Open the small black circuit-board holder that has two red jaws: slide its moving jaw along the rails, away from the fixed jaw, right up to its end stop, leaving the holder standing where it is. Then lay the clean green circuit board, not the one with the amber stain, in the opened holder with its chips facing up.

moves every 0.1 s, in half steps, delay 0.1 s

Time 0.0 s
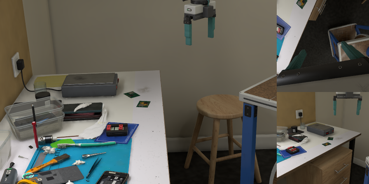C522 R543612636500600500572500569110

hold
R491504495500502500500
R478512488500506500500
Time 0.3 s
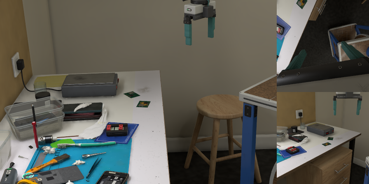C522 R542612635500600500572500569110

R458522480500512500500
R441532472500518500477
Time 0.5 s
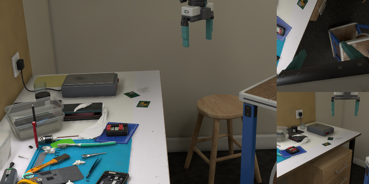C522 R538614633500600500575500566110

R428540465500520500500
R422542460500522500477
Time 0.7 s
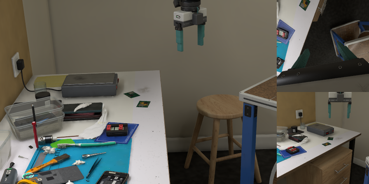C522 R530619629500600500580500560087

R421542458499522501500
R420544460499522501476
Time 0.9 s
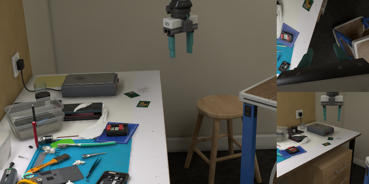C522 R521623625500600500585500553064

R420544460500524500500
R420544460500524500477
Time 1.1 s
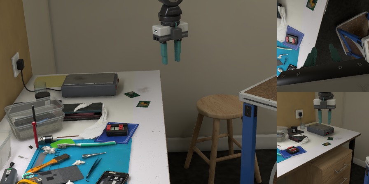C522 R514627622501600500588499547040

R420542460500522503500
R420542460500522503484
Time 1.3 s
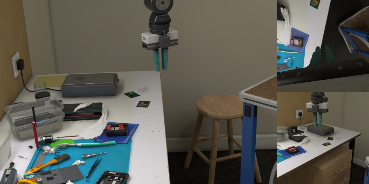C522 R503633616500600500593499537016

R420542460499522501500
R420542460499524501500
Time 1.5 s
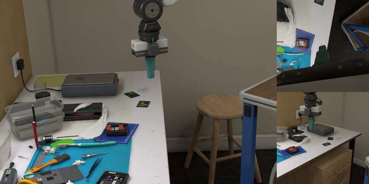C522 R494638612500600500596500529000

R420542460500524500500
R420544460500522500500
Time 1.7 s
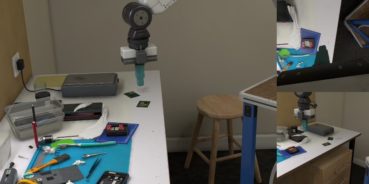C522 R485642607501600500598499519000

R421544461499522501500
R425540463500522503500
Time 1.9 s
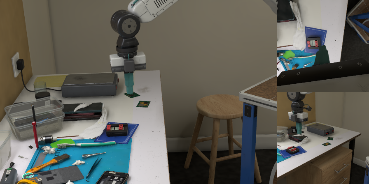C522 R477647603501600500599499511000

R440532471500518503500
R457524479499512501500
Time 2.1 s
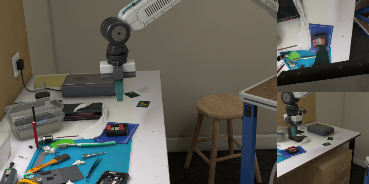C522 R471651600500600500600500505000

R476512488500506500500
R491504495500502500500
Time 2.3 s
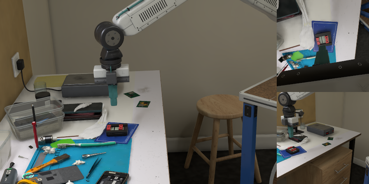C522 R467653598500600500600500501000

hold
hold
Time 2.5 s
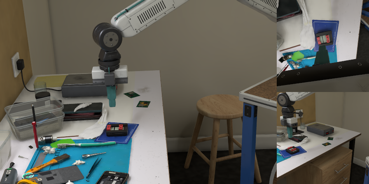C522 R466653598500600500600500501000

R500504500
R500518500
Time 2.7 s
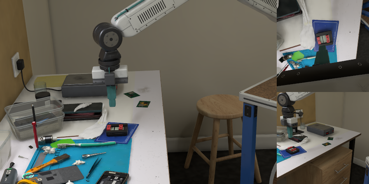C522 R466653598500600500600500501000

R501536499500502500500
R503558497
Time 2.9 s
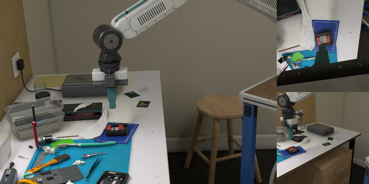C522 R466657598500600500600500500000

R504570498500502500500
R503566500500502500500
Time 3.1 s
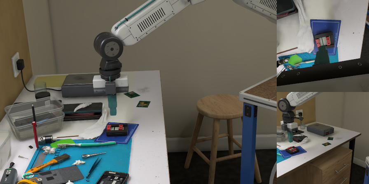C522 R467665597501600500600500500000

R500550500499502501513
R500534500
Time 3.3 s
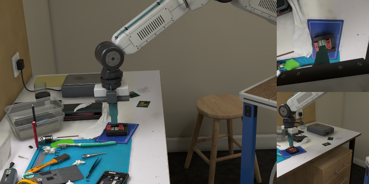C522 R467671597500600500600500499000

R500520500500500500522
R503510500
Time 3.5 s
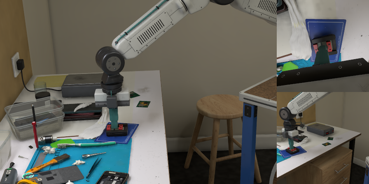C522 R467673597500600500600500499000

R507504501500500500531
R508502500
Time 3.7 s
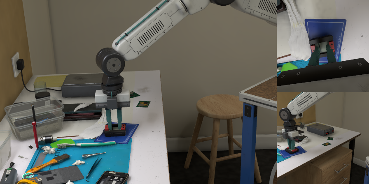C522 R467673597500600500600500499031

R511502500500500500509
R511500500
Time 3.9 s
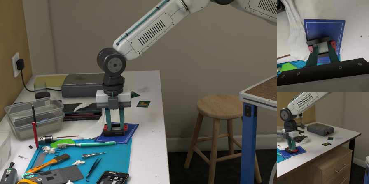C522 R468674597500600500600500499039

R511500500500500500508
R511500500
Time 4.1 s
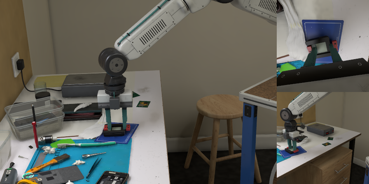C522 R470674597500600500600500499045

R510500501500500500506
R508500500
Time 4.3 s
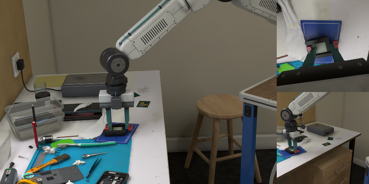C522 R470674597500600500600500499046

R508500500
hold
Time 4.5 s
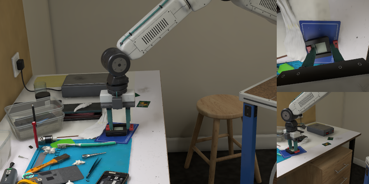C522 R471674597500600500600500499046

hold
R500500500500500500490
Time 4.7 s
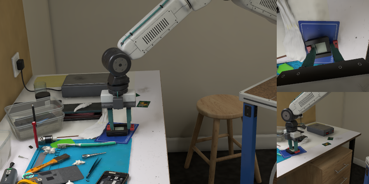C522 R472674597500600500600500499046

R500500500500500500490
R500500500500500500490
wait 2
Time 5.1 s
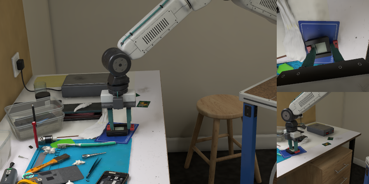C522 R472674597500600500600500499036

hold
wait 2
R500480500
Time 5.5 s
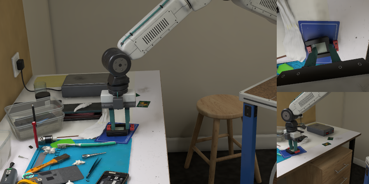C522 R472674597500600500600500499036

R500458503500496500504
R502440518500476500500
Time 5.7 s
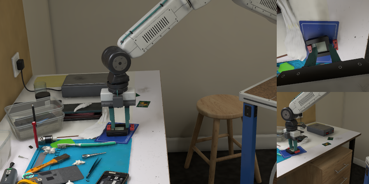C522 R471669597500600500600500500036

R504436539501454499510
R506448561500444500500
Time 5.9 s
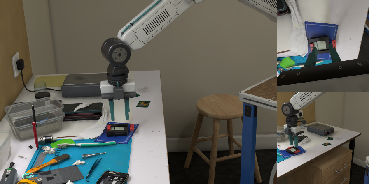C522 R472662602500600500599500517046

R507470578500442500507
R508486587500442500500
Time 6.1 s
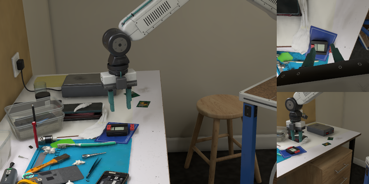C522 R473659610500600500592500538053

R510496589501440499506
R510500589501440499500
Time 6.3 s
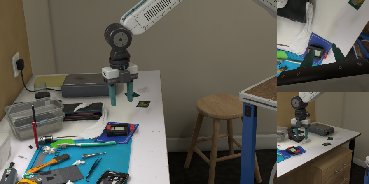C522 R474658620500600500581500558059

R508500587500442500507
R508500590500442500500
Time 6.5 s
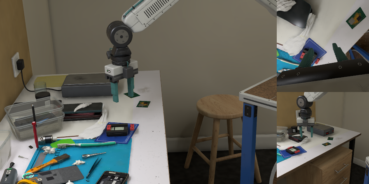C522 R475658630500600500566500575066

R508500590500440500506
R510500589500440500500
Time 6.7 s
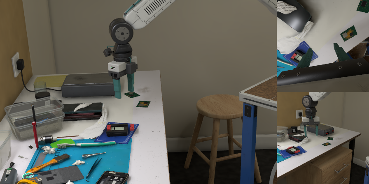C522 R476658640500600499548501588072

R510500589501442501500
R507498589501442501500
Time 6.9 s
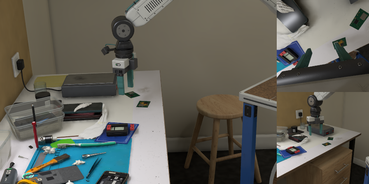C522 R476658647500600499532501595072

R508500587501440499500
R508504587501440499500
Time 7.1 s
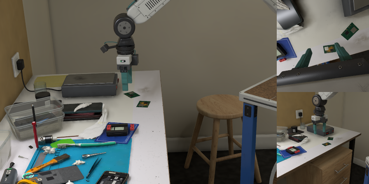C522 R478658659500600500504500600072

R510508589500442500500
R510516586500442500500
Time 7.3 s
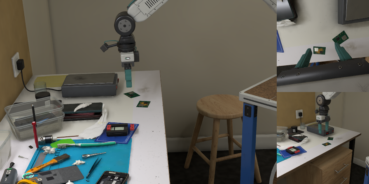C522 R479659669500600499482501598072

R508526579501444501500
R505530559501454501500
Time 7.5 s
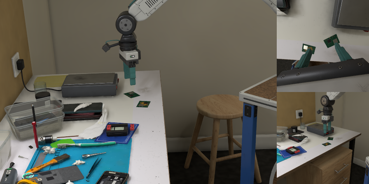C522 R480662678500600500461500592072

R504528539500466500500
R502516518501482499500
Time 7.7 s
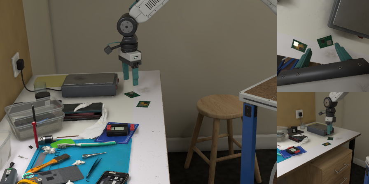C522 R480665683500600499449500586072

R500504506
hold
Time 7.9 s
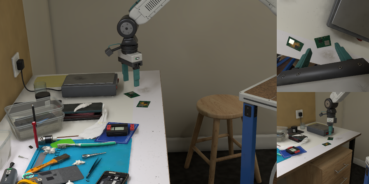C522 R480666683500600500447500585072

R500500500
R500502500
R501518501
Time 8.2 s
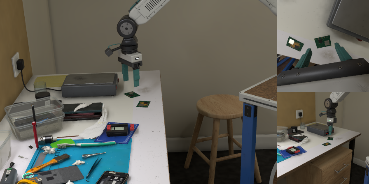C522 R480666683500600500447500585072

R501538501
R501548501
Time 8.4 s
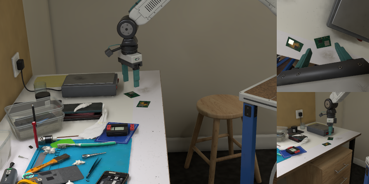C522 R480668684500600500447500585072

R501546501500502500497
R500538500
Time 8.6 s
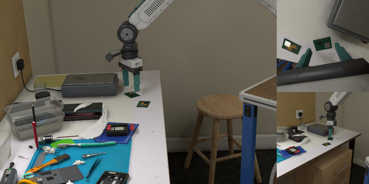C522 R480674684500600500447500585072

R500524500
R501510499499500501497
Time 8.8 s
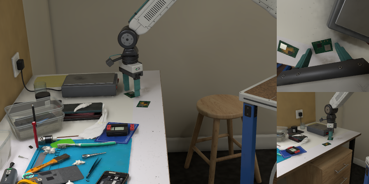C522 R480678684501600500448500585069

hold
R500504500500500500497
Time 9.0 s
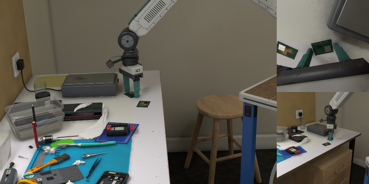C522 R480678684500600500448500585066

hold
R500504500500498500497
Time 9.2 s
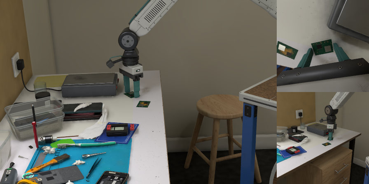C522 R480678684500600500448500585064

hold
R500504500500500500497
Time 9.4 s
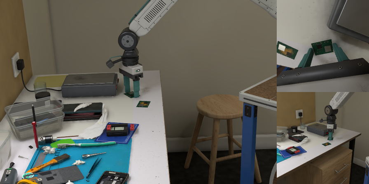C522 R480678684500600500448500585061

hold
hold
R501484499
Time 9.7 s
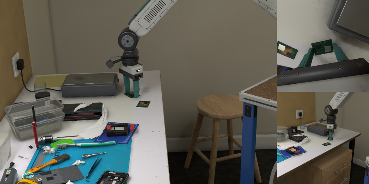C522 R480678684500600500448500585060

R500462497500502500500
R498432490500508500500
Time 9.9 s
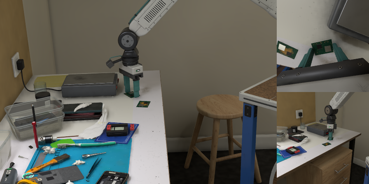C522 R480677684500600500448500585060

R498418476500514500500
R494426448500518500500
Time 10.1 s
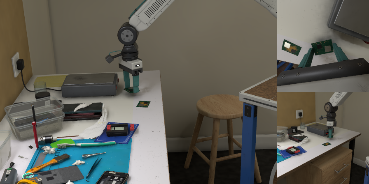C522 R480668682500600500451500587060

R492448421500518500500
R490472403500516500500
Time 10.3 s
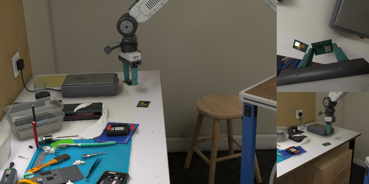C522 R479660675500600500457500591060

R488490396500516500500
R487500394500518500500
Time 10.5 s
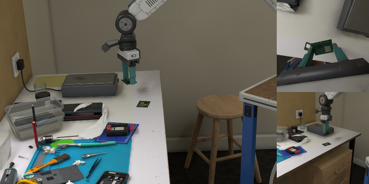C522 R478658664500600500463500593060

R488500393499518499500
R488500393499518499500
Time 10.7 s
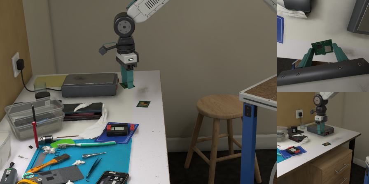C522 R477658652500600501470500595060

R488500393500518500500
R488500396499516501500
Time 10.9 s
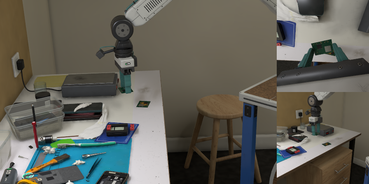C522 R475658640500600500477500597060

R488500396499516501500
R488500393500518500500
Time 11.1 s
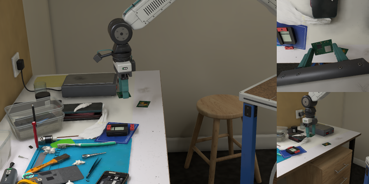C522 R474658632500600500481500598060

R488502393500518500500
R489508398499516501500
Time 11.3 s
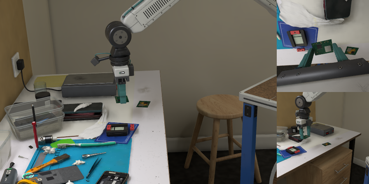C522 R472658617500600501490499599060

R490514408499514501500
R494520431499512499500
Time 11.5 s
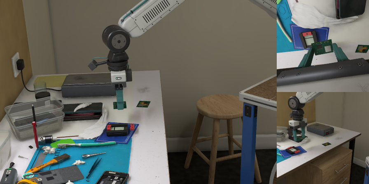C522 R471659608500600500494500600060

R494520456499508499500
R497514480500504500500
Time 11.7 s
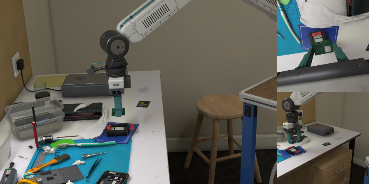C522 R470662599501600500500500600060

hold
R500500500499500501500
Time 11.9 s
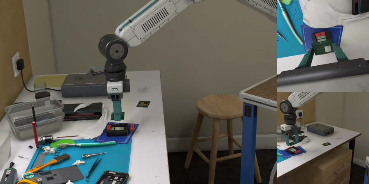C522 R470663597500600501501499600060

hold
hold
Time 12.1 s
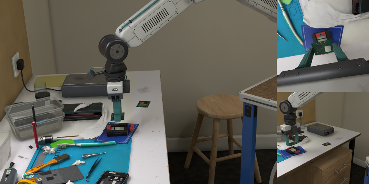C522 R470663598500600500501500600060

R503514500
R504530501
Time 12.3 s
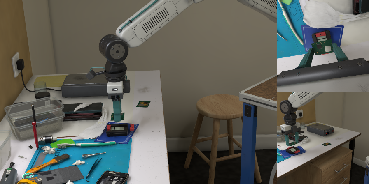C522 R470663597500600500501500600060

R503540500500502500500
R501536499
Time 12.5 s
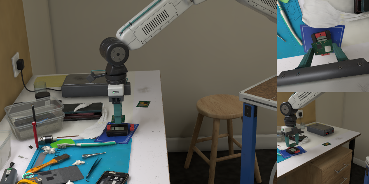C522 R471667598500600500501500600060

R500530500
R501520501
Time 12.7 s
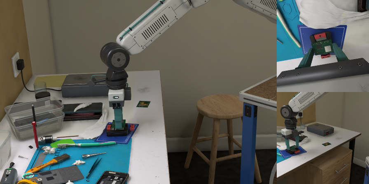C522 R471670597500600500502500600060

hold
R500502500
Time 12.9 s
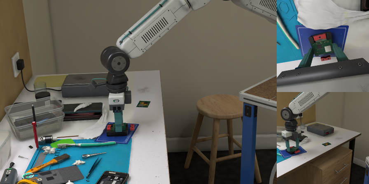C522 R471673598500600500502500600060

hold
hold
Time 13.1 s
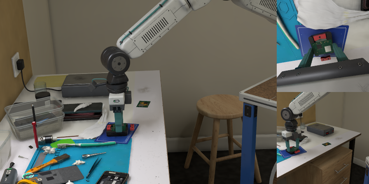C522 R471673597500600500502500600060

R501500501501500499506
R501498501501500499516
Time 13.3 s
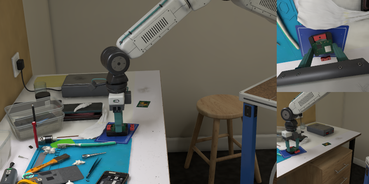C522 R471673598500600500502500600060

hold
hold
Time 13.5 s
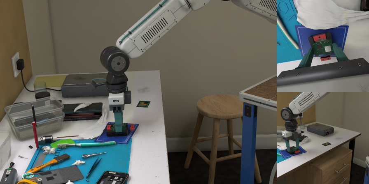C522 R471673598500600500502500600060

hold
R500496500500500500508
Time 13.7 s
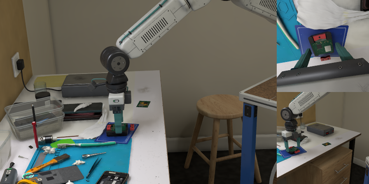C522 R471673598500600500502500600076

R500484500
R500466500499500501509
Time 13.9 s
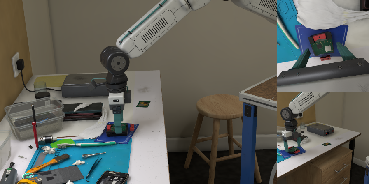C522 R471671598501600500502500600084

R500440500
R500422500500500500509
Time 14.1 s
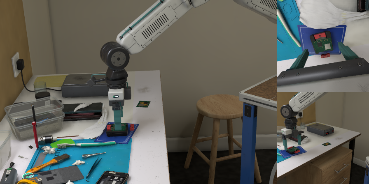C522 R471665598500600499502501600093

R500412500
R501418499501500499508
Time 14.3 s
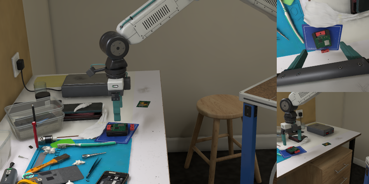C522 R471656598500600500502500600102

R501434499
R500456500
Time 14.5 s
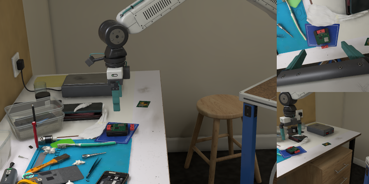C522 R471648597500600500502500600110

R499478501
hold
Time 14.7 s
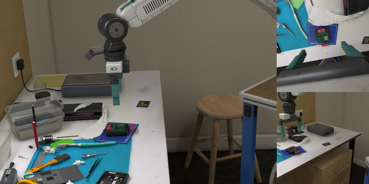C522 R471645598500600500502500600110

hold
hold
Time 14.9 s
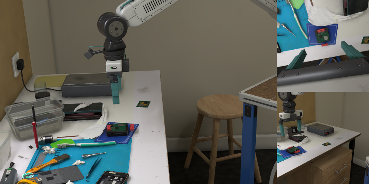C522 R471645598500600500502500600110

hold
hold
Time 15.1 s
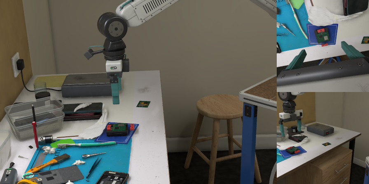C522 R471645598500600500502500600110

hold
hold
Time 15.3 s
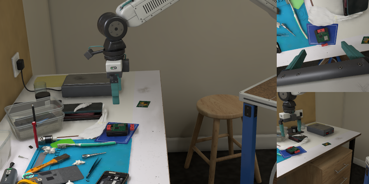C522 R471645598500600500502500600110

hold
hold
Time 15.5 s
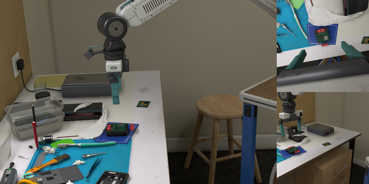C522 R471645598500600500502500600110

done
